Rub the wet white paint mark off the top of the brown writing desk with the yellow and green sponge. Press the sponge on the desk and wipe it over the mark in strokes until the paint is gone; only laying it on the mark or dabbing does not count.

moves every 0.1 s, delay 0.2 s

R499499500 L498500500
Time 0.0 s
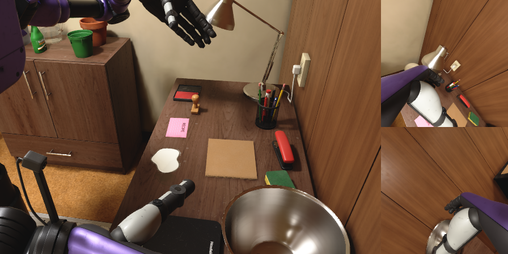C535 R510610332574521564564507424168t526482716i537682718m507683719r478684713l451681680e347681306 L495582506547552429440460431168t526519716i537318718m507317719r478316713l451319680e397593626

hold
L499499501i501500500m501500500r500518502l500504502
Li503500500m502500500r501572489l503539511
Li504500500m503500500r503603448l510593492
Lm503500500r504589407l513606444
Lr503541418l508566419
Lr502508456l504519435
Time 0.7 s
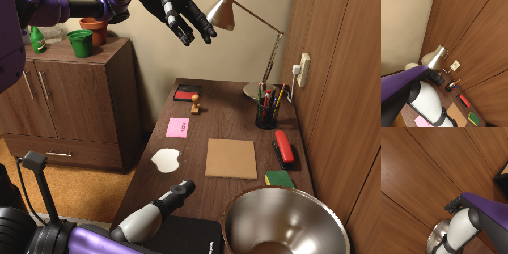C535 R510610332574521564564507424168t526482716i537682718m507683719r478684713l451681680e347681306 L495582506547552429440459431168t526518716i540318718m509317719r479409682l457390685e397593626

Ll500499477
Lt500499500i501502501m500501500r501500496l501500491
L500501495501501499500t500491502i501512501m500509500
L502505486502502499500t500487502i500515501m500512500
L506510475503503498500t500486501m500512500
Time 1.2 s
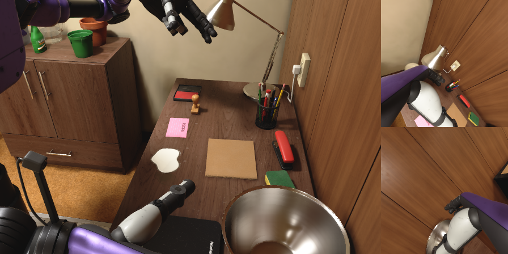C535 R510610332574521564564507424168t526482716i537682718m507683719r478684713l451681680e347681306 L495582506547552429440460431168t526519716i541319719m511317719r483430616l463432607e397593626

L509515466504504497500i500510499m500512500
L513520461504505496500i500511500m500512500
L517523460505506496500i500511500m500512500
L522526462506507496500t500498498i500506500m500505500
L524527464506507495500t500490500m500505500
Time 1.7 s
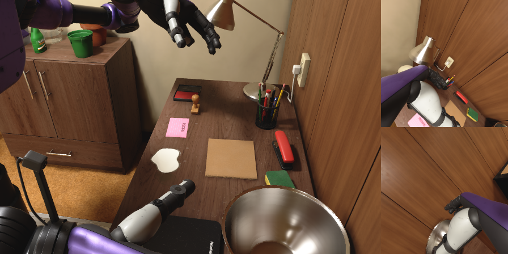C535 R510610332574521564564507423168t526482716i537682718m507683719r478684713l451681680e347681306 L501590490544556429433468433136t526502719i541341719m511338719r483430615l463432605e410602615

L525528466506507494500t500497500i500501500m500502500e517520474
L526528467507507494500t500490501i500505500m500507500r500499497l500499497
L527528468507508494500t500496500i501500500m500501500r500500501l501500500
L527529468506508495500t500496500i500499500
L526529469506507494500t500503499m500498500l500500501
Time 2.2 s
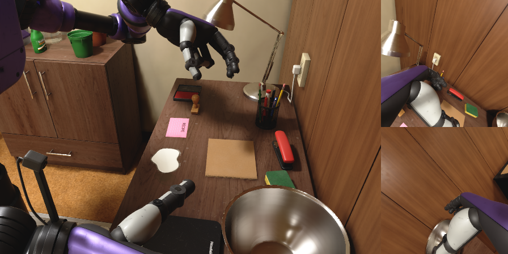C535 R510610332574521564564507423168t526482716i537682718m507683719r478684713l451681680e347681306 L515606471537563432421483441121t526494718i541348719m511346719r483430614l463431603e422611602

L527529469506507494500t500500499e512515475
L527529469506507494500t500499500e512514474
L528529469506506494500e512514473
L527529470506506494500
L527528470506506494500
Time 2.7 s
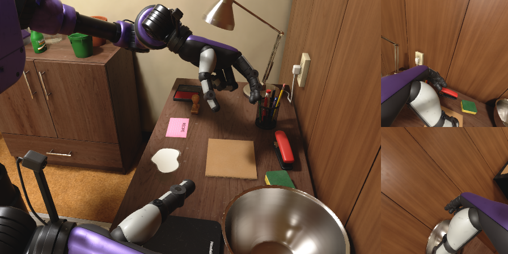C535 R510610332574521564564507423168t526482716i537682718m507683719r478684713l451681680e347681306 L530622455531570436412497453121t527492718i541346719m511345719r483430616l462431604e429617590

L525527472505505494500
L523524475504504494500
L519520479502502495500e509510476
L516517483502501496500
L512513486501501497500
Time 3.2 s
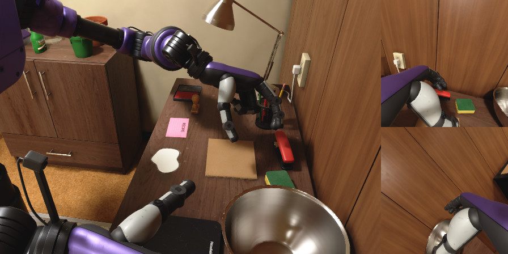C535 R510610332574521564564507423168t526482716i537682718m507683719r478684713l451681680e347681306 L544638440529575440407508465120t527491718i541345719m511345719r483430616l462431604e435621577

L509508491501500498500
L505504495500500498500
hold
hold
hold
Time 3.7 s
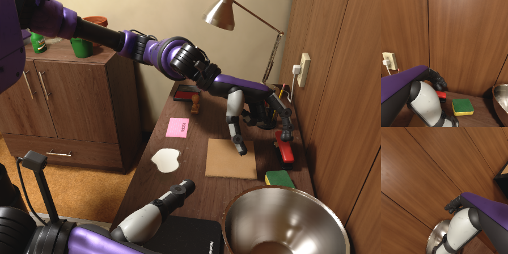C535 R510610332574521564564507424168t526482716i537682718m507683719r478684713l451681680e347681306 L550643434529576442406512468120t527491718i541345719m511345719r483430616l462431604e438623571

hold
hold
hold
L498498500
hold
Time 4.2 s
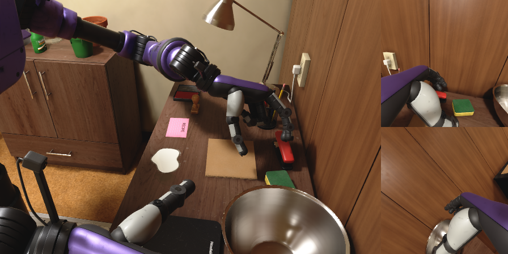C535 R510610332574521564564507424168t526482716i537682718m507683719r478684713l451681680e347681306 L550643434530575441406512467120t527491718i541345719m511345719r483430616l462431604e438624571

hold
L499499501
hold
L500499499t500496500i500505500m500505500
L503503491t500489500i500512500m500512500
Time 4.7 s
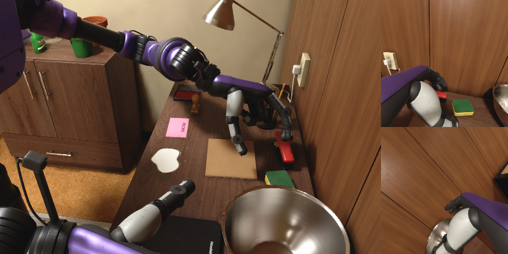C535 R510610332574521564564507424168t526482716i537682718m507683719r478684713l451681680e347681306 L550643434530575441406512467120t527491718i541345719m511345719r483430616l462431604e438624571

L506509481i500512500m500512500
L509514472t500490500i500505500m500505500e510508466
L512517467t500497500i500504500m500504500e511508461
L513517465t499498500e510509459
L511518468t499501500i500501500m500501500r499500499e508510461
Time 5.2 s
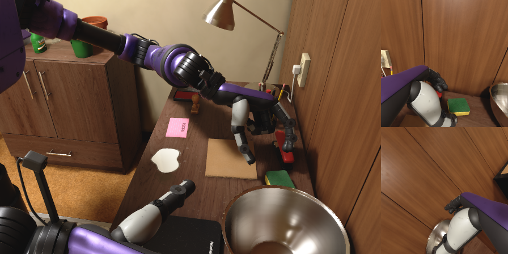C535 R510610332574521564564507423168t526482716i537682718m507683719r478684713l451681680e347681306 L554648426529576441406511468097t527480718i541357719m511356719r483430616l462431604e440625564

L508519475t500495500i500502500m500502500r499499497l501500499
L505518483t500498500i501500500m500501500r500499500l501500500
L502515490t500497500i500502500m500502500r500500499l501500500
L500511494t500501500i500499500m501500500r500500501l500500501
L499505498
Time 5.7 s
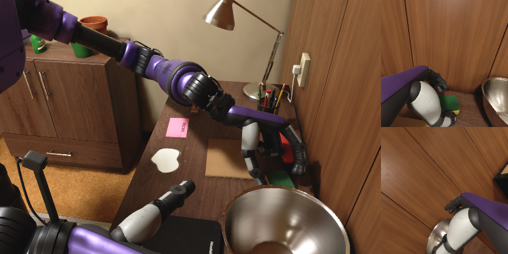C535 R510610332574521564564507424168t526482716i537682718m507683719r478684713l451681680e347681306 L559659413529576442406511468091t526476718i542360719m511359719r483429615l463431603e443629550

L499501500i500499500m500499500
hold
hold
Lt500495500i500505500m500505500
Lt500488500i500512500m500512500
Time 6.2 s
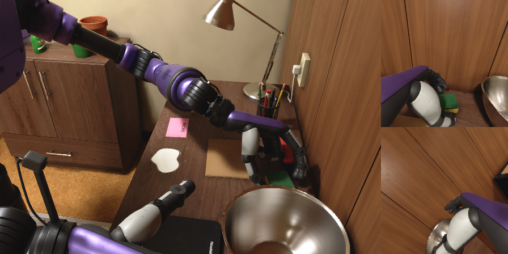C535 R510610332574521564564507424168t526482716i537682718m507683719r478684713l451681680e347681306 L560661412530575441406512467092t526477718i541359719m511359719r483430615l462431604e442631548

Li500512500m500512500
Lt500489500i500512500m500512500
Lt500490500i500512500m500512500
Lt500490500i500512500m500512500
Lt500489500i500512500m500513500
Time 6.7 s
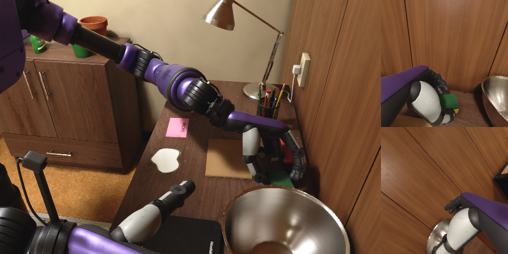C535 R510610332574521564564507424168t526482716i537682718m507683719r478684713l451681680e347681306 L560661412530575441406512467065t527464718i541374719m511373719r483430615l462431604e442631548

Lt500488499i500505500m500506499
Lt499498499i500501500m500502499
Lt499493498i500503499m500506498r500500499l501500499
Lt500489498i499506499m500509498r500500495l501499496
Lt500484496i499508498m500511497
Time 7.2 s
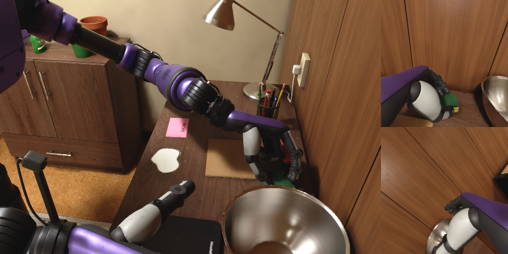C535 R510610332574521564564507424168t526482716i537682718m507683719r478684713l451681680e347681306 L560661412530575441406512467047t527456718i541385719m511381720r483430615l462431604e442631548

L499497500t500486497r500500495l501499496
L498488500i500503499r500500495l501499496
L495478503m499507498r500499495l501499496e507490499
L484472512500503500500i500501500r500499495l501499496e504487515
L473475521501507500500t499493498i500501500m500507498r500499495l500499496e497488532
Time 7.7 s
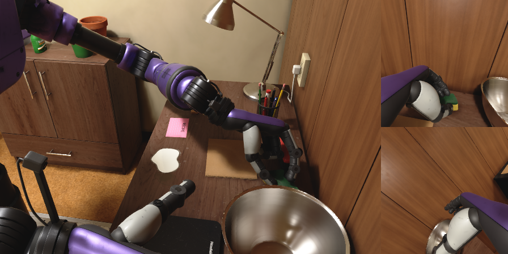C535 R510610332574521564564507424168t526482716i537682718m507683719r478684713l451681680e347681306 L559658412530575441406512467030t528446716i541394717m511387719r483430608l463430598e442631548

L464484529500511500500r500499495l500499496e488491545
L459492532500514500500t499494499r499499495l500499496e482492553
L457498534500515500500m500505499r499499496l500499496e479490556
L457500534500516501500r499498497l500499497e478486555
L457501533499516501500t499495499i500500501e477481554
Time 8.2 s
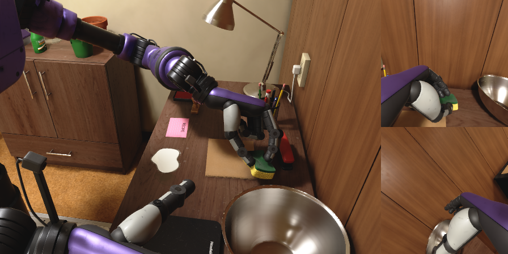C535 R510610332574521564564507424168t526482716i537682718m507683719r478684713l451681680e347681306 L542649424523575438403515481027t528445716i541395717m511389718r483428601l462428591e438626568

L457500533499516501500t499497500r500497499
L456502534500516501500t499498500m500504499r500497499
L457501534500516501500t499498500i500499500
L458502533500515501500t499498500r499500502l501501502
L461503531500513502500t499499500i501499501r500502504l501502504e479469534
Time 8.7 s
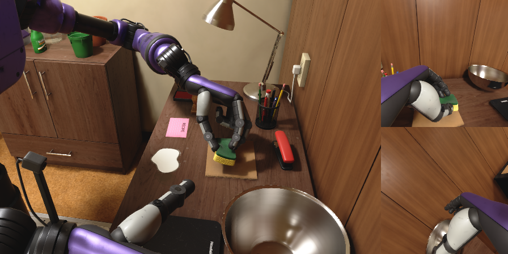C535 R510610332574521564564507424168t526482716i537682718m507683719r478684713l451681680e347681306 L518650441508575434402517507030t528447717i541395718m511388719r483425598l462427589e422617597

L465504527500511502500m500503500r500502506l501502505e483472527
L471504522500508502500i500499501r500502506l501502506e487478520
L478508516500505502500t499497499r500502506l501502505
L486510509500503501500m499505499r500501505l501501505
L492508504r500501504l501501504
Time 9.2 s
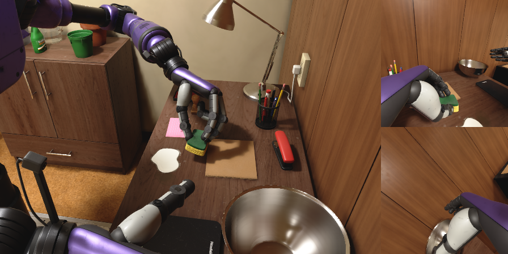C535 R510610332574521564564507424168t526482716i537682718m507683719r478684713l451681680e347681306 L500652454496575434405517525034t527450718i541393719m512387720r483428605l462430596e407604617

Li501500500r500501504l501500503
Ll501500502
Lt499496500r500500502l501500502
Lr500500502
Lm500503499
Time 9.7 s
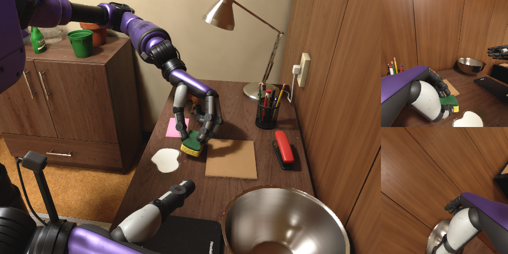C535 R510610332574521564564507424168t526482716i537682718m507683719r478684713l451681680e347681306 L497654456494574434405516526035t527451718i542393719m511388721r483429612l463431601e404602619

Li500501500m500504499l500500501
L491499493t499495499
L480499482
L470500473501500500500r500500501
L467501470
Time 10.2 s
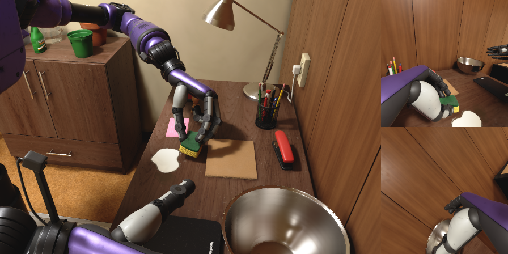C535 R510610332574521564564507424168t526482716i537682718m507683719r478684713l451681680e347681306 L495654454494575434405516527035t527452719i542394719m511388721r483429613l462431603e404603619

L467504469
L467507469
L474514476
L484522487e503517488
L495520500
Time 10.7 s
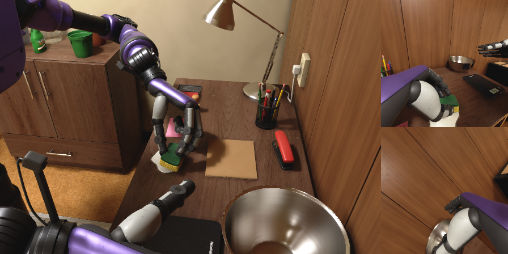C535 R510610332574521564564507424168t526482716i537682718m507683719r478684713l451681680e347681306 L479657438495575435405516526035t527452719i542394719m511388721r483429614l462431603e407615612

L503510512
L502505508
L496504493
L491503480m500505498
R499499500 L488502475
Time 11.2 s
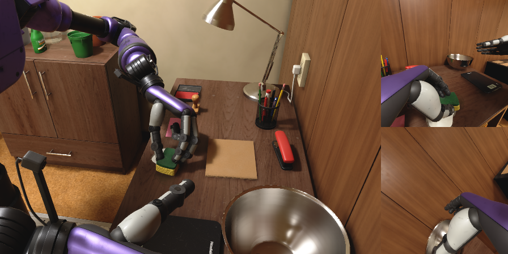C535 R510610332574521564564507424168t526482716i537682718m507683719r478684713l451681680e347681306 L478662438494575434405516527035t529452719i542393720m511388721r483429614l462431603e405618611

L492502486
L501503507
L508502522e497482514
L511502528
L507502516
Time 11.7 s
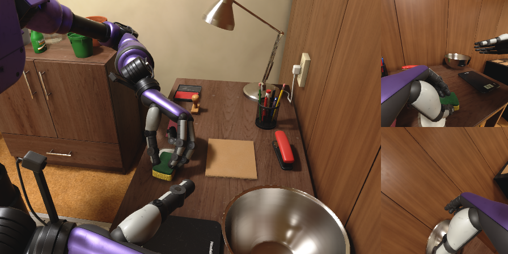C535 R510610332574521564564507424168t526482716i537682718m507683719r478684713l451681680e347681306 L476662434494575435405516527035t529452719i542393720m511388720r483429614l462431603e408623606

L497503495500500501500
L490503478
L487502472
L492502484
L502502507
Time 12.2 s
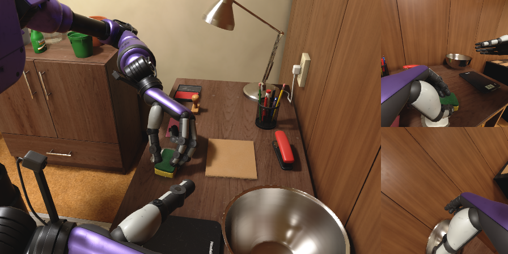C535 R510610332574521564564507424168t526482716i537682718m507683719r478684713l451681680e347681306 L476662434493575434405515527034t528451719i542394719m511388720r483429614l462431603e407621609

L509502524
L512502531e493477519
L507503517
L497502494
L489503476
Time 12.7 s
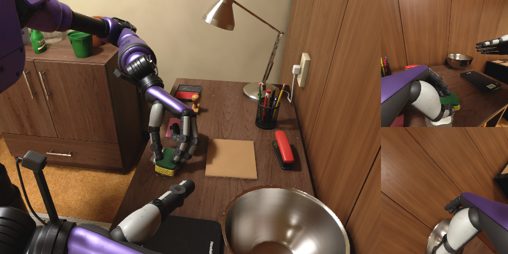C535 R510610332574521564564507424168t526482716i537682718m507683719r478684713l451681680e347681306 L478662439494575434405516527035t529452719i542393719m511388720r483429614l462431603e405619611

L486502469
L487495478
L490485493
L488483515e498483513
L480489535e481473532
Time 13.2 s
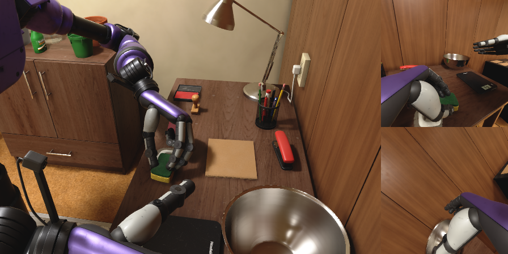C535 R510610332574521564564507424168t526482716i537682718m507683719r478684713l451681680e347681306 L474661430494575434405515526034t528452719i542394719m511388720r483429614l462431603e409625604

L480504538e474477533
L486518524
L496521513
L502512513
L501504507
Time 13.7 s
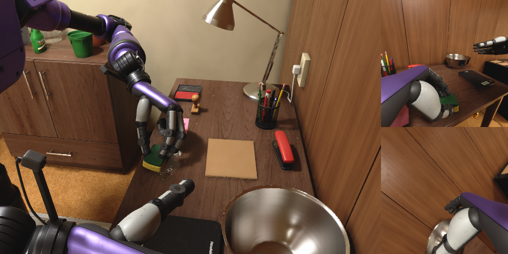C535 R510610332574521564564507424168t526481716i537682718m507683719r478684713l451681680e347681306 L466661442495575434405516526034t528451719i542394719m511388720r483429614l462431603e399617616

L495503492
L490503478
L487502473
L492502485
L502503507
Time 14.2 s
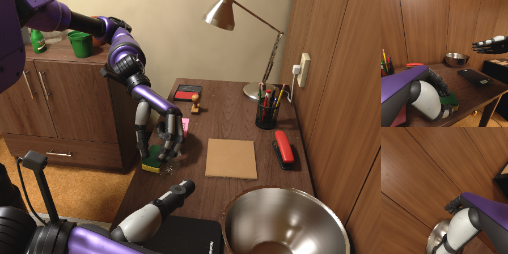C535 R510610332574521564564507424168t526481716i537682718m507683719r478684713l451681680e347681306 L465662439494575434405516527034t528451719i542394719m511388720r483429614l462431603e398619615

L508502524e496479515
L511502530e493474519
L506502516e498487508
L497502493e509508490
L489503476e517524477
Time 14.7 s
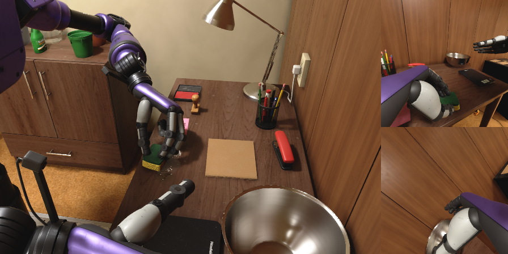C535 R510610332574521564564507424168t526481716i537682718m507683719r478684713l451681680e347681306 L467662445494575434405516527035t529452719i542394719m511388720r483429614l462431603e397616618

L487502470e519529472
L491495478e517518478
L499485493e514499491
L511483510
L521490522
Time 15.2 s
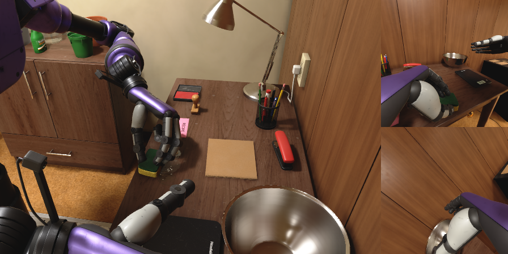C535 R510610332574521564564507424168t526481716i537682718m507683719r478684713l451681680e347681306 L464661435494575434405515526034t528452719i542394719m511388720r483429614l462431603e402623611

L526497528
L527499529
L521498522
L510498511
L501499502
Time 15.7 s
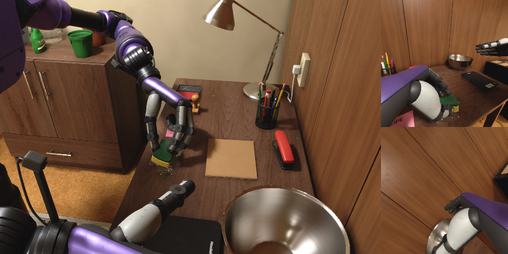C535 R510610332574521564564507424168t526481716i537682718m507683719r478684713l451681680e347681306 L475657447493575434405515528034t527451719i542394719m511388720r483429614l462431603e400612618

hold
hold
hold
hold
L498500499
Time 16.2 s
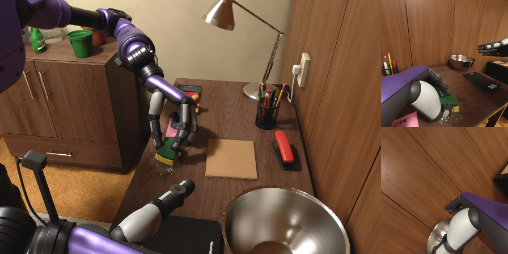C535 R510610332574521564564507424168t526481716i537682718m507683719r478684713l451681680e347681306 L477657448493575434405515527034t527451719i542394719m511389720r483429614l462431603e400609619

hold
hold
L499500500
hold
hold
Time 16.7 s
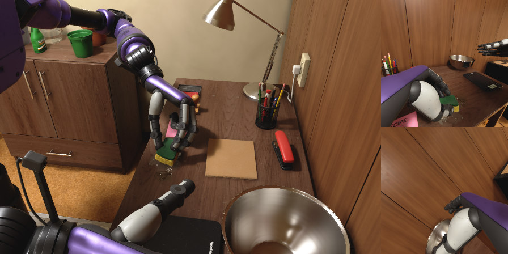C535 R510610332574521564564507424168t526481716i537682718m507683719r478684713l451681680e347681306 L476657448493575434405515527034t527451719i542394719m511389720r483429614l462431603e400610619

hold
L503510505
L505520506
L500517494e507513490
L493507484e512517484
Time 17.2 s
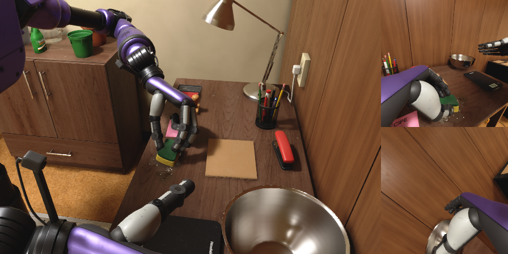C535 R510610332574521564564507424168t526481716i537682718m507683719r478684713l451681680e347681306 L478660449494575435405515527034t527451719i542394719m511389720r483429614l462431603e399610619

L497503497e507506493
L506503518e498491506
L512502532e493480513
L513503532e494480512
L503503508e504498499
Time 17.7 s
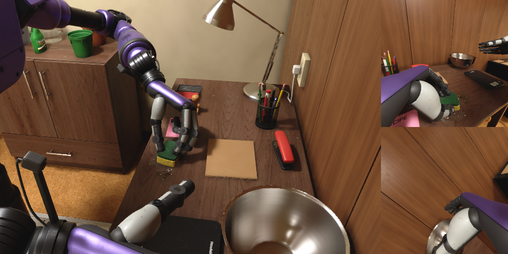C535 R510610332574521564564507424168t526481716i537682718m507683719r478684713l451681680e347681306 L478662450494575434405516527035t529452719i542393720m511388720r483429614l463431603e399611619

L491503482e514519484
L485502466e520531474
L484502467e519530474
L494502491e509511490
L506502520e497488508
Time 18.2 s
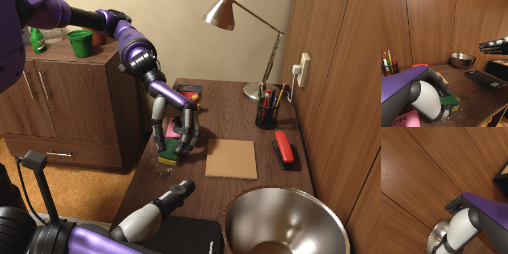C535 R510610332574521564564507424168t526481716i537682718m507683719r478684713l451681680e347681306 L478662447493575434405515527034t528452719i542394719m511389720r483429614l463431603e399611619

L513502536e491475517
L514501538e491474516
L507492524e497481509
L497482507e504491501
L481484490e507505495
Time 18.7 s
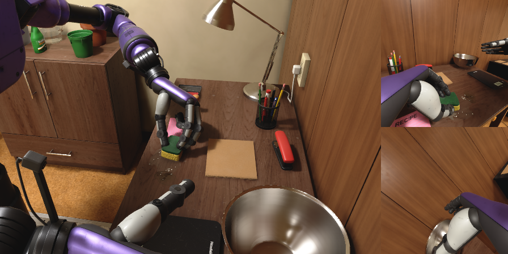C535 R510610332574521564564507424168t526481716i537682718m507683719r478684713l451681680e347681306 L481662458493575434405516527035t529452719i542393720m511388720r483429614l463431603e396605623

L470494481e507516491
L474511484e505521490
L485520490
L489516484
L489507479
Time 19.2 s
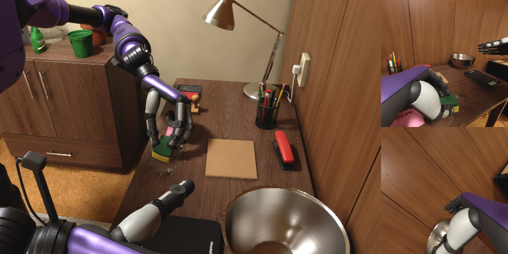C535 R510610332574521564564507424168t526481716i537682718m507683719r478684713l451681680e347681306 L472660453495575435405516526034t527452719i542394719m511388720r483429614l463431603e395606623

L495504494
L504503516
L510503531
L511503531
L503503508
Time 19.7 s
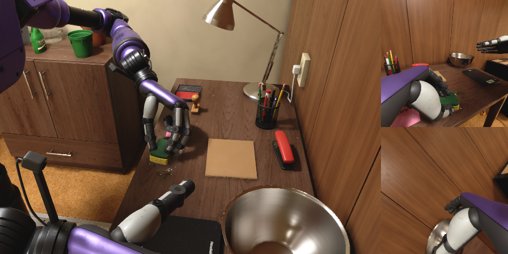C535 R510610332574521564564507424168t526481716i537682718m507683719r478684713l451681680e347681306 L471662452494575434405516527035t529452719i542393720m511388720r483429614l463431603e395610622

L492503483
L486503468e522529476
L485502469
L494502492
L506502519
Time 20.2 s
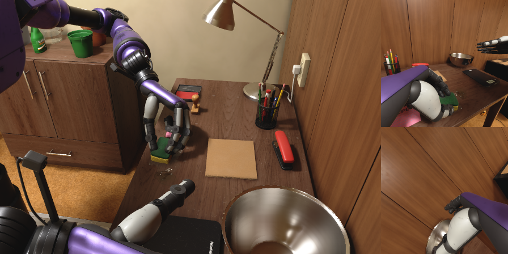C535 R510610332574521564564507424168t526481716i537682718m507683719r478684713l451681680e347681306 L471663449493575434405515527034t528451719i542394719m511389720r483429614l463431603e395610622

L513502534
L516500537
L520488527
L527476516
L537478510
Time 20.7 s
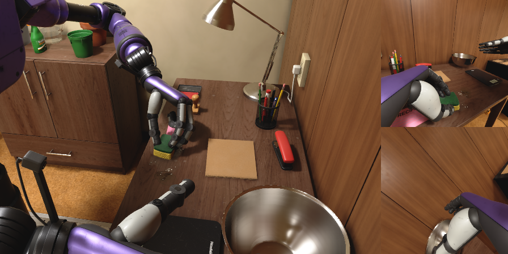C535 R510610332574521564564507424168t526481716i537682718m507683719r478684713l451681680e347681306 L475662459493575434405515527035t529452719i542393719m511388720r483429614l463431603e391604626

L546487511e527491488
L548495512
L543497511
L525497507
hold
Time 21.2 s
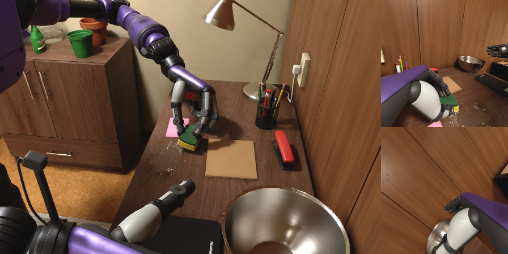C535 R510610332574521564564507423168t526481716i537682718m507683719r478684713l451681680e347681306 L496655465491575434405514528034t527452719i542394719m511388720r483429614l463431603e398595625

hold
hold
hold
L484500488
L467500475
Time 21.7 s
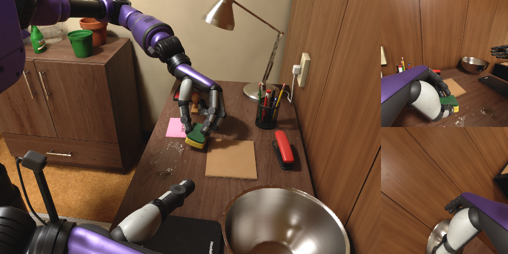C535 R510610332574521564564507424168t526481716i537682718m507683719r478684713l451681680e347681306 L501655467493575434405515527034t527452719i542394719m511389720r483429614l463431603e400595624

L457500466
L456500465500500499500
L455501465
L454502465
L455504465e512529479
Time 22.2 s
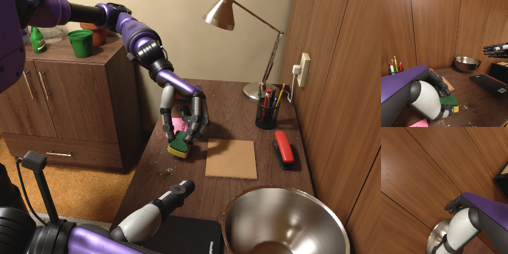C535 R510610332574521564564507424168t526481716i537682718m507683719r478684713l451681680e347681306 L484655453495575434405516525034t527451719i542394719m511389720r483429614l463431603e400603621

L457509467e512529478
L467518475e507527480
L481525483e503523484
L501519488e509513486
L513509491e515504487
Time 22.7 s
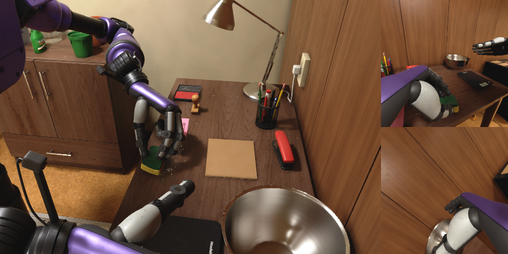C535 R510610332574521564564507424168t526481716i537682718m507683719r478684713l451681680e347681306 L465660437496575434405516525034t527452719i542394719m511389720r483429614l463431603e402619613

L501504499e507499495
L486502506500500500500e496499503
L497502502
L519503491
L533504484
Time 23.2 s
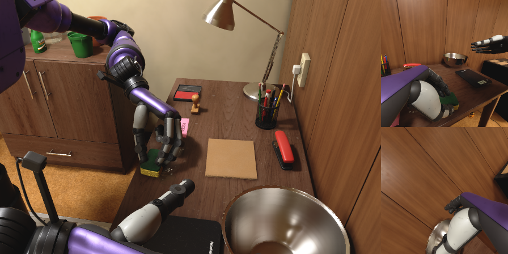C535 R509610332574521564564507424168t526481716i537682718m507683719r478684713l451681680e347681306 L464662436495575434405517526035t528451719i542393720m511388720r483429614l463431603e402621612

L537502485
L536500487
L531500489e522501480
L507501499
L481501509
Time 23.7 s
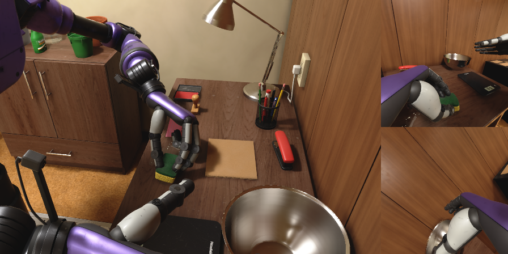C535 R510610332574521564564507423168t526481716i537682718m507683719r478684713l451681680e347681306 L481663429492575434405515528035t529453719i542394719m511390720r483429614l463431603e411623604

L465501515
L466503513
L490504503
L516504492
L530503487e528494480
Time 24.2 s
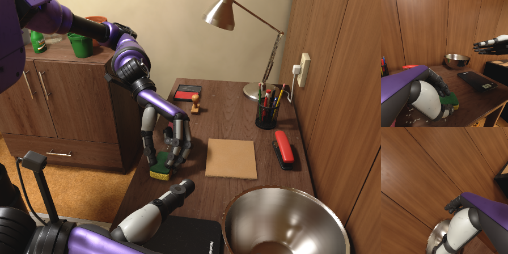C535 R510610332574521564564507424168t526481716i537682718m507683719r478684713l451681680e347681306 L472662433496575434405517525035t528451719i542393720m511387720r483429614l463431603e406624607

R500500500 L528501489
L505500501
L480501513
L467501521
R498498500 L465503525
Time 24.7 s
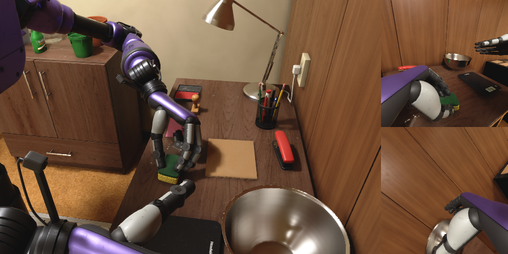C535 R510611332574521564564507424168t526481716i537682718m507683719r478684713l451681680e347681306 L479663430493575434405515527035t529452719i542393720m511388720r483429614l463431603e412622603

L477504530
L491503535e484472526
L502503538
L507503540
L510503540
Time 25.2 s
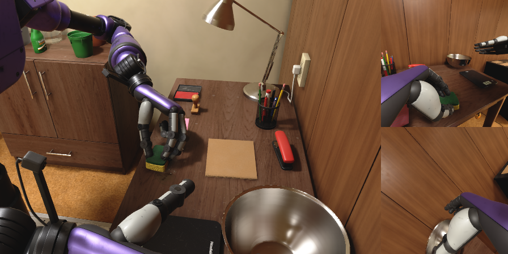C535 R510610332574521564564507424168t526481716i537682718m507683719r478684713l451681680e347681306 L469662444496574433405518525035t529451719i542393720m511387721r483429614l463431603e398617616

L514502537
L521502520
L529502502
L533502491
L529501491
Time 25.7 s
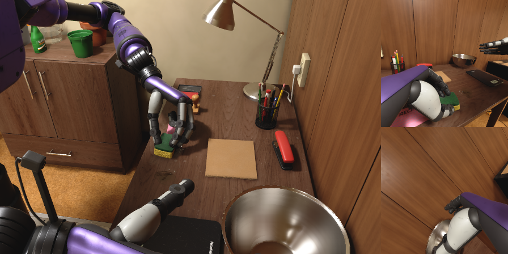C535 R509610332574521564564507424168t526481716i537682718m507683719r478684713l451681680e347681306 L475663458494574433405517527035t529452719i542393720m511389720r483429614l463431603e390603627

L507500500
L482501509e494498504
L469501514e484496510
L470502512e485498509
L492503502
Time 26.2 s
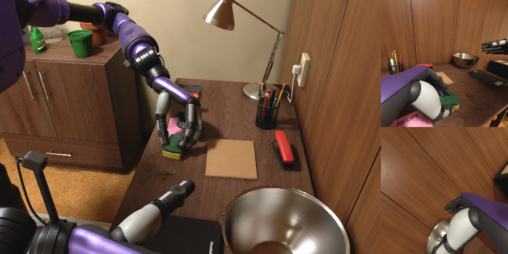C535 R510610332574521564564507424168t526481716i537682718m507683719r478684713l451681680e347681306 L479662458494575434405516527035t529451719i542393720m511387720r483429614l463431603e396603624

L516503492
L529503487
L529502490
L507500500
L483500509
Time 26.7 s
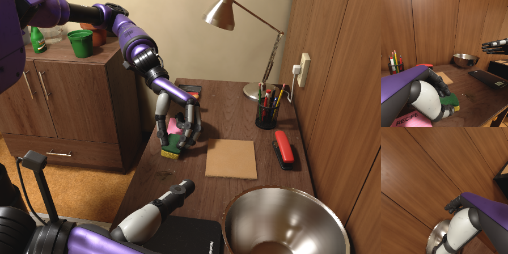C535 R510610332574521564564507423168t526481716i537682718m507683719r478684713l451681680e347681306 L482663456493575434405516527035t529453719i542394719m511390720r483429614l463431603e395604624

L470501514
L470503511
L493503502
L518503492e524506485
L531503487
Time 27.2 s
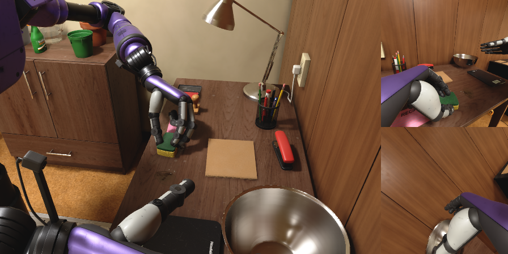C535 R510610332574521564564507424168t526481716i537682718m507683719r478684713l451681680e347681306 L474662460496575434405517526035t528451719i542393720m511387720r483429614l463431603e390603627

R500500500 L534498488
L525487499
L517476508
L508479509
hold
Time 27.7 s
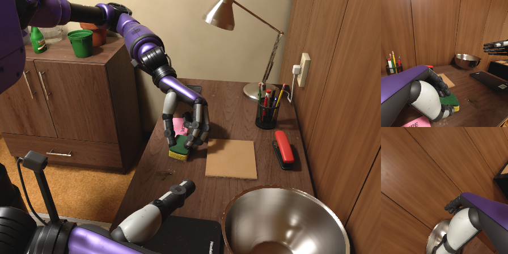C535 R510611332574521564564507423168t526481716i537682718m507683719r478684713l451681680e347681306 L488660456493575434405515527035t528453719i542394719m511389720r483429614l463431603e400603621

L499499500500499499500
hold
hold
hold
hold
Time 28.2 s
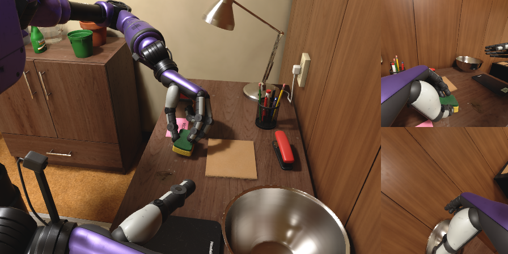C535 R510610332574521564564507424168t526481716i537682718m507683719r478684713l451681680e347681306 L490656458494575434405516526035t527452719i542394719m511389720r483429614l463431603e400601623

L510497513
L521495527
L527495535
L527497534500500501500
L525497531
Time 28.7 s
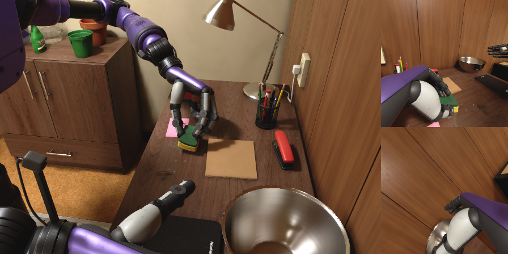C535 R510610332574521564564507424168t526481716i537682718m507683719r478684713l451681680e347681306 L495655465495575434405516526034t527452719i542394719m511389720r483429614l463431603e398597624

L521498527
L511499516
L503499506
Le509503494
hold
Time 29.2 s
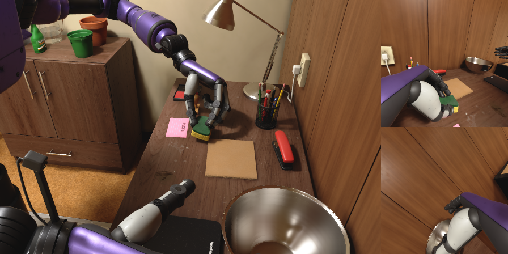C535 R510610332574521564564507424168t526481716i537682718m507683719r478684713l451681680e347681306 L505655478493574434405515527034t527452719i542394719m511389720r483429614l463431603e396590627

hold
hold
hold
L490499483
L480500467
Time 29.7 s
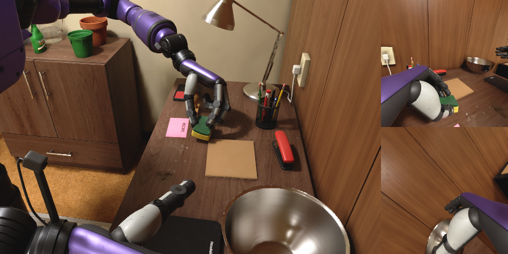C535 R510610332574521564564507424168t526481716i537682718m507683719r478684713l451681680e347681306 L505655478494575434405515526034t527452719i542394719m511389720r483429614l463431603e396589627

L474501457
L474499457
L474500456
L474500455
L474501455e524528473
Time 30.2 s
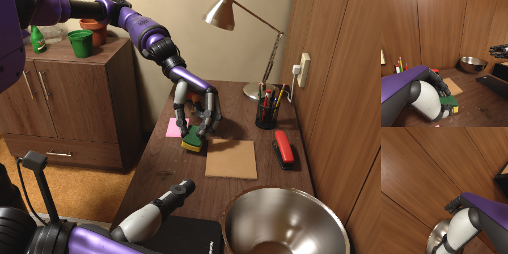C535 R510610332574521564564507424168t526481716i537682718m507683719r478684713l451681680e347681306 L496655460494575434405515526034t527452719i542394719m511389720r483429614l463431603e401597623

L474502457
L473504457
L475507460
L481516470
L488522481
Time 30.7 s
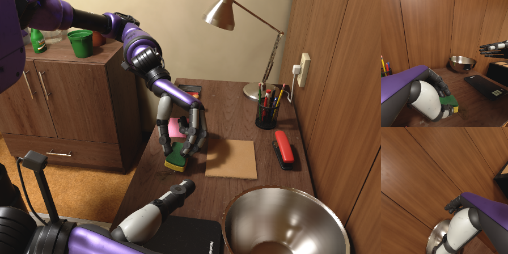C535 R510610332574521564564507424168t526481716i537682718m507683719r478684713l451681680e347681306 L483656437494575434405515526034t527452719i542394719m511389720r483429614l463431603e410613611

L489517480
L488508477499501500500e511515479
L495504492e507502492
L506503517
L512503533
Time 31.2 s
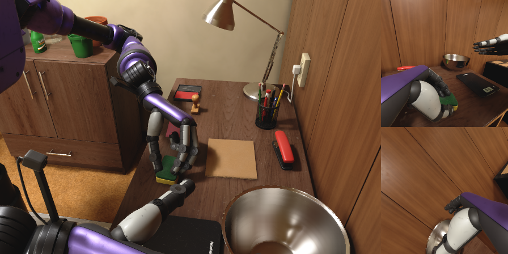C535 R510610332574521564564507423168t526481716i537682718m507683719r478684713l451681680e347681306 L478662425494575434405516527034t527452719i542394719m511389720r483429614l463431603e413625601

L512503533
L503503510
L493503485
L487503469
L486502469e518519471
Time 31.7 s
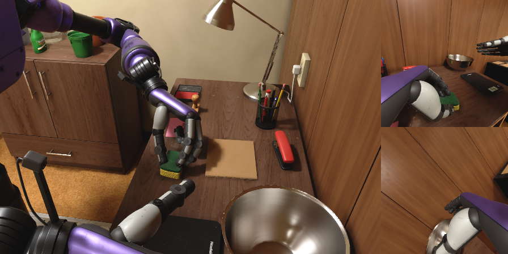C535 R510610332574521564564507424168t526481716i537682718m507683719r478684713l451681680e347681306 L481663433494574433405516527035t528452719i542393720m511389720r483429614l463431603e409619608

L495502492
L506503519
L513502535
L515501539
L512492531
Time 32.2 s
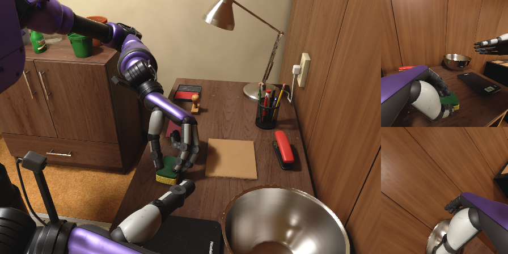C535 R510610332574521564564507424168t526481716i537682718m507683719r478684713l451681680e347681306 L479663429495575434405516527035t529452719i542393720m511388720r483429614l463431603e413623602

L508483522
L508484523
L510492530e497474514
L513498535
L513501534
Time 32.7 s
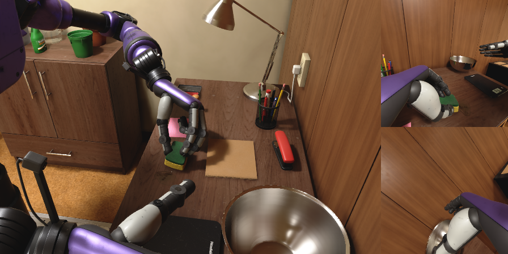C535 R510610332574521564564507424168t526481716i537682718m507683719r478684713l451681680e347681306 L485658444494575434405516527035t527452719i542394719m511388720r483429614l463431603e407611614

L509510526
L507519516
L509516504
R499499500 L512507498
L495503503
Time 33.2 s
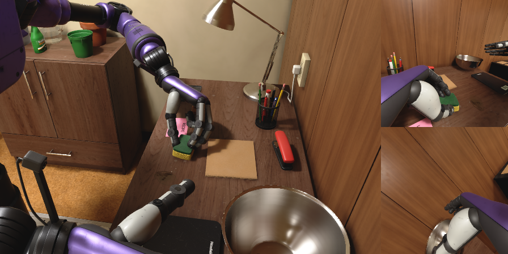C535 R510610332574521564564507424168t526481716i537682718m507683719r478684713l451681680e347681306 L490662457493574433405516527035t529452719i542394719m511389720r483429614l463431603e401602621

L479502509
L492502503
L514503493
L504504495
L483502506e499496502
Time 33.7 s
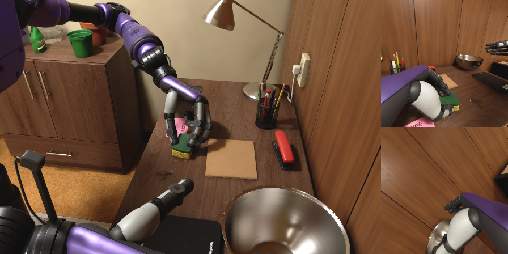C535 R509610332574521564564506424168t526481716i537682718m507683719r478684713l451681680e347681306 L490662458495575434405517526035t529452719i542394719m511388720r483429614l463431603e399603622

L488500504
L509500495
L522490495
L524476506
L531475517
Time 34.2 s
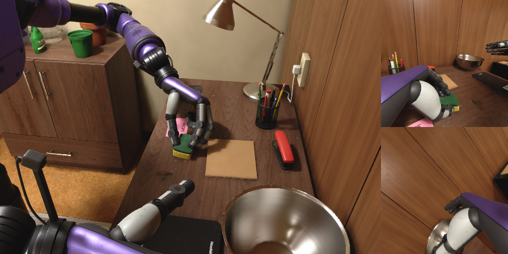C535 R510611332574522564564507423168t526481716i537682718m507683719r478684713l451681680e347681306 L492662457494575434405516526035t528452719i542394719m511389720r483429614l463431603e400603621

L539486522
L542496522
L536497520
L521496513
hold
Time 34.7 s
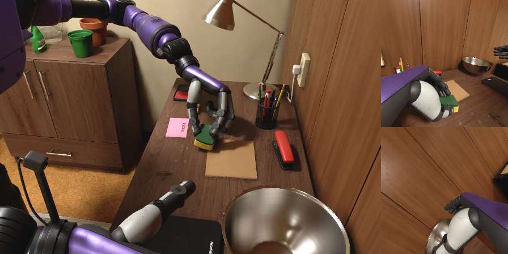C535 R510611332574521564564507424168t526481716i537682718m507683719r478684713l451681680e347681306 L510655466492575434405515528035t527452719i542394719m511389720r483429614l463431603e406595621

hold
hold
hold
L485500485e510506491
L471500470
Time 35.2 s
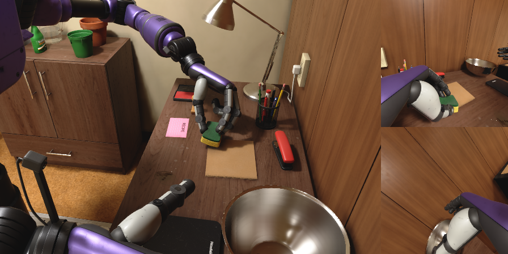C535 R510610332574521564564507424168t526481716i537682718m507683719r478684713l451681680e347681306 L514655468494575434405516527034t527452719i542394719m511389720r483429614l463431603e407594620

L463500459
L463500459
L462502459
L461502459
L461504459
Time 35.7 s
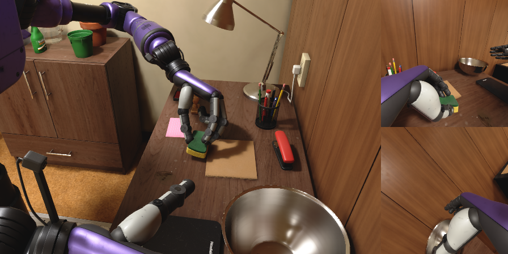C535 R510610332574521564564507424168t526481716i537682718m507683719r478684713l451681680e347681306 L500655452495575434405516525034t527452719i542394719m511389720r483429614l463431603e408601617

L464508461e515528474
L473517470e511525478
L482524480e506522482
L486518479
L487508475
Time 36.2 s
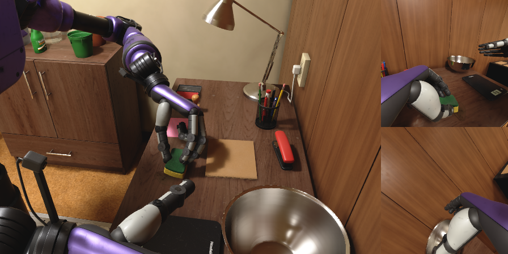C535 R510610332574521564564507424168t526481716i537682718m507683719r478684713l451681680e347681306 L483660433495576435405516525034t527452719i542394719m511389720r483429614l463431603e413616607

L493504490
L503503514
L511503531
L512503530
L503503508e503493501
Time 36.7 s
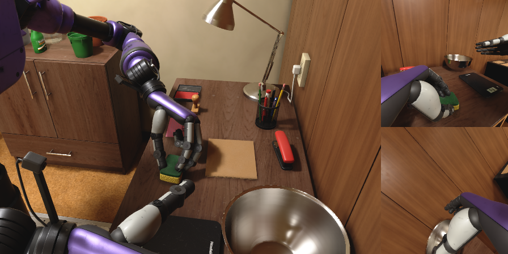C535 R510610332574521564564507424168t526481716i537682718m507683719r478684713l451681680e347681306 L482662431495575434405516526035t529452719i542393720m511388720r483429614l463431603e413621603

L493503485
L487503471
L486503471
L495502492
L505502516
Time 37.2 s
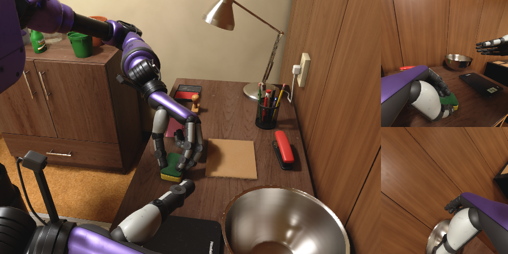C535 R510610332574521564564507424168t526481716i537682718m507683719r478684713l451681680e347681306 L481663428494575434405516527034t528451719i542394719m511388720r483429614l463431603e413620604

L512502531e493479520
L512503531500500500500e494478519
L504503510e502494502
L493503485
L487503471
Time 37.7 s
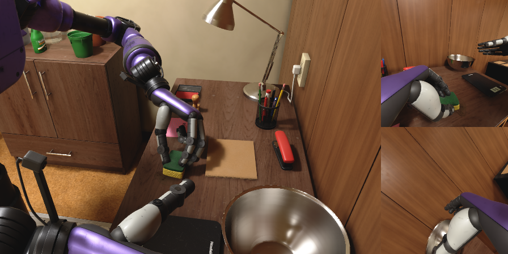C535 R510610332574521564564507424168t526481716i537682718m507683719r478684713l451681680e347681306 L484663436495575434405517527035t529452719i542393720m511388720r483429614l463431603e411617608

L487502472
L496502494
L506503519
L513503535
L516500538e492472523
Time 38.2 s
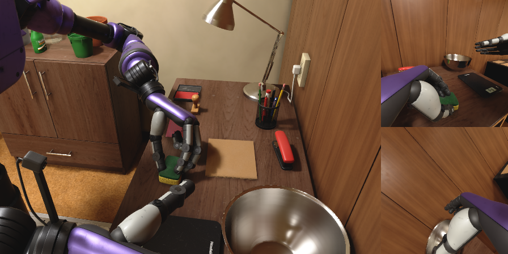C535 R510610332574521564564507424168t526481716i537682718m507683719r478684713l451681680e347681306 L481662428495575434405517526035t529452719i542394719m511388720r483429614l463431603e414623601

L517488527
L520476513
L528478505
L537487503
L540496505
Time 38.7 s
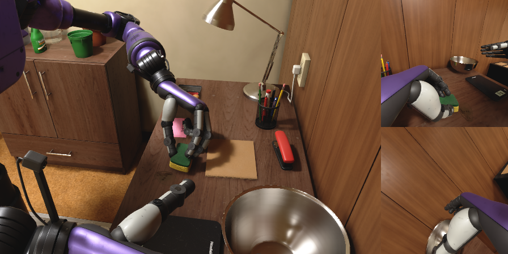C535 R510610332574521564564507424168t526481716i537682718m507683719r478684713l451681680e347681306 L490657440494574434405516526035t527452719i542394719m511388720r483429614l463431603e410611611

L536497505
L521496504
L507497502
L500498501500498499500
L499499501
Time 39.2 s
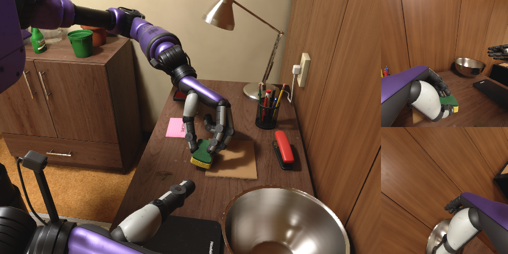C535 R510610332574521564564507424168t526481716i537682718m507683719r478684713l451681680e347681306 L506655442492575434405515528035t527452719i542394719m511388720r483429614l463431603e418606608

hold
hold
hold
hold
hold
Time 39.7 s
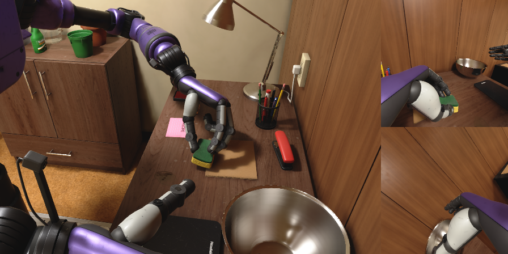C535 R510610332574521564564507424168t526481716i537682718m507683719r478684713l451681680e347681306 L506655442494575434405516527034t527452719i542394719m511388720r483429614l463431603e417606608

hold
L500490499e509495494
L503482497500499500500e512494492
L514480489500495500500e518503481
L525487481500490500500e524515469
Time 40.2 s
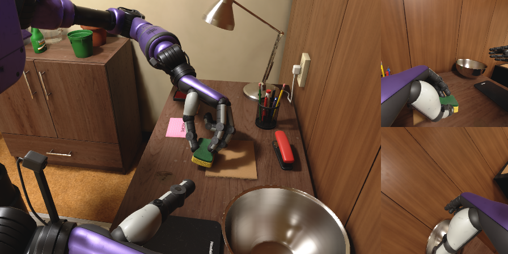C535 R510610332574521564564507424168t526481716i537682718m507683719r478684713l451681680e347681306 L506652442494575434405516526034t527452719i542394719m511389720r483429614l463431603e418606608

L534494474500487501500
L537497472500485500500
L537498471500483500500
L536498472500482499500e526527443
L536500471500482499500e525524440
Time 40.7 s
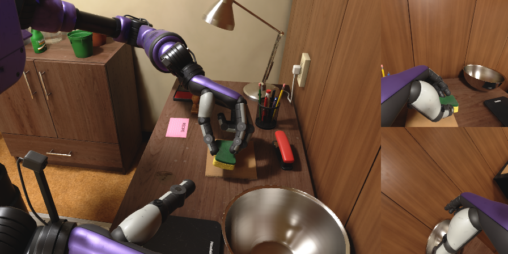C535 R510610332574521564564507424168t526481716i537682718m507683719r478684713l451681680e347681306 L523648431506575434401513506034t527452719i542394719m511389720r483429614l463431603e428612594

L537501471500482499500e524522437
L537503471501483499500e522520435
L536505472501484499500e519516437
L532509475500488498500e514512445
L526513481500491498500e508511457
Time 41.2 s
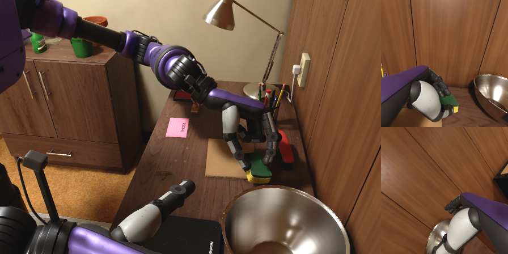C535 R510610332574521564564507423168t526481716i537682718m507683719r478684713l451681680e347681306 L545649417523575439403511477034t527452719i542394719m511389720r483429614l463431603e441622567

L516519489e502512472
L507521495
L501519499
L499513500
L498506500
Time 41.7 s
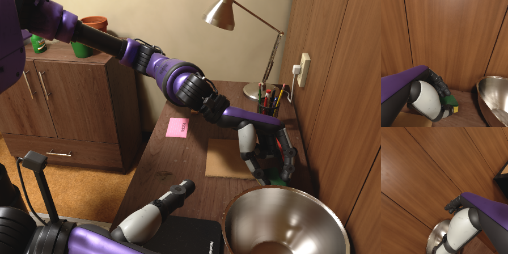C535 R510610332574521564564507424168t526481716i537682718m507683719r478684713l451681680e347681306 L556658410529576442406512468034t527452719i542394719m511389720r483429614l463431603e445626550

hold
L499501500
hold
hold
Lt499501499i500493500m500498499l501500501
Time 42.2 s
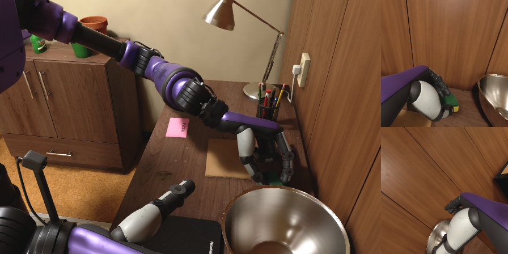C535 R510610332574521564564507424168t526481716i537682718m507683719r478684713l451681680e347681306 L555661410531575441406513467034t527452719i542394719m511389720r483429614l463431603e443629550

Lt499511500i500482501m500486500r500500501
Lt499517499i499477500m500481499
Lt499515499i500480500m500481499
Lt500511499
Lt500503500m500495500
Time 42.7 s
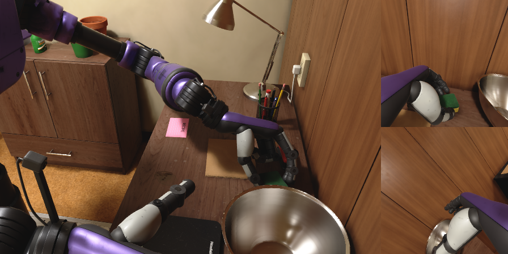C535 R510610332574521564564507424168t526481716i537682718m507683719r478684713l451681680e347681306 L555661410531575442406513467065t526465718i541374720m511373719r483429615l463431604e443629550

Lm499500500
L499497500t500501500i500497500m500499500
L498489502t500506500i500492500m500494500
L497479505e505490500
L495469513e506485507
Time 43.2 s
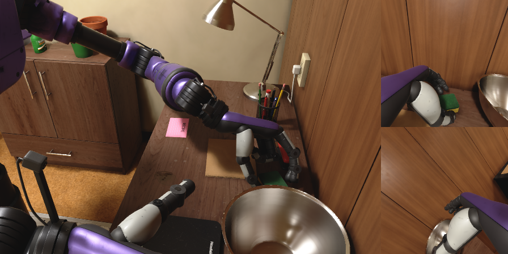C535 R510610332574521564564507424168t526481716i537682718m507683719r478684713l451681680e347681306 L555661410531575442406513467080t526471718i542365720m511365719r483429615l463431604e443629550

L493464520e505484514
L490464528e502485522
L488467533e499485527
L488472533e497486527
L490476530
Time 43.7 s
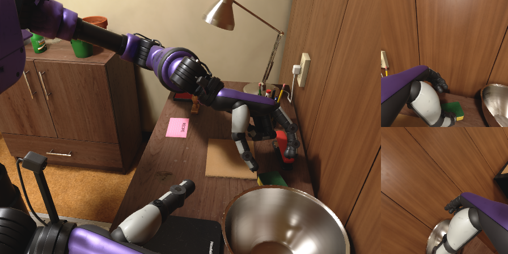C535 R510610332574521564564507424168t526481716i537682718m507683719r478684713l451681680e347681306 L552644420532575442407513466091t526477718i542359720m511359719r483429615l463431604e444623558

L492482524
L493485519
L495491510
L498496504
hold
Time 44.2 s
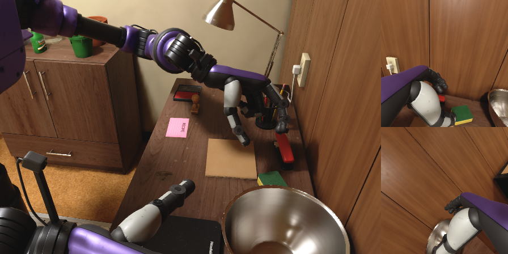C535 R510610332574521564564507424168t526481716i537682718m507683719r478684713l451681680e347681306 L547633434532575442407513466091t526477718i542359720m511359719r483429615l463431604e441617572

hold
hold
hold
hold
hold
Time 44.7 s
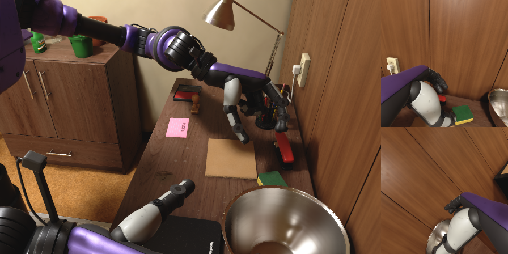C535 R510610332574521564564507424168t526481716i537682718m507683719r478684713l451681680e347681306 L547633434531575442406513467091t526477718i542359720m511359719r483429615l463431604e441617572

hold
hold
hold
hold
hold
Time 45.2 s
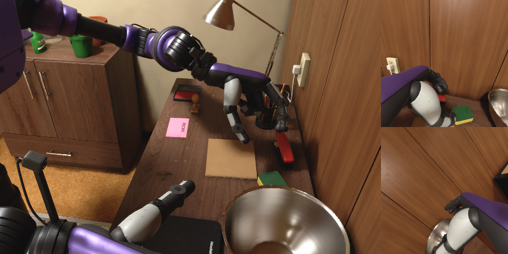C535 R510610332574521564564507424168t526481716i537682718m507683719r478684713l451681680e347681306 L547633434531575442406513467091t526477718i542359720m511359719r483429615l463431604e441616572

hold
hold
hold
hold
hold
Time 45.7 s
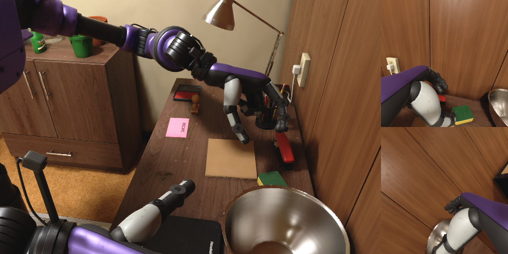C535 R510610332574521564564507424168t526481716i537682718m507683719r478684713l451681680e347681306 L547633434531575442406513467091t526477718i542359720m511359719r483429615l463431604e441617572

done
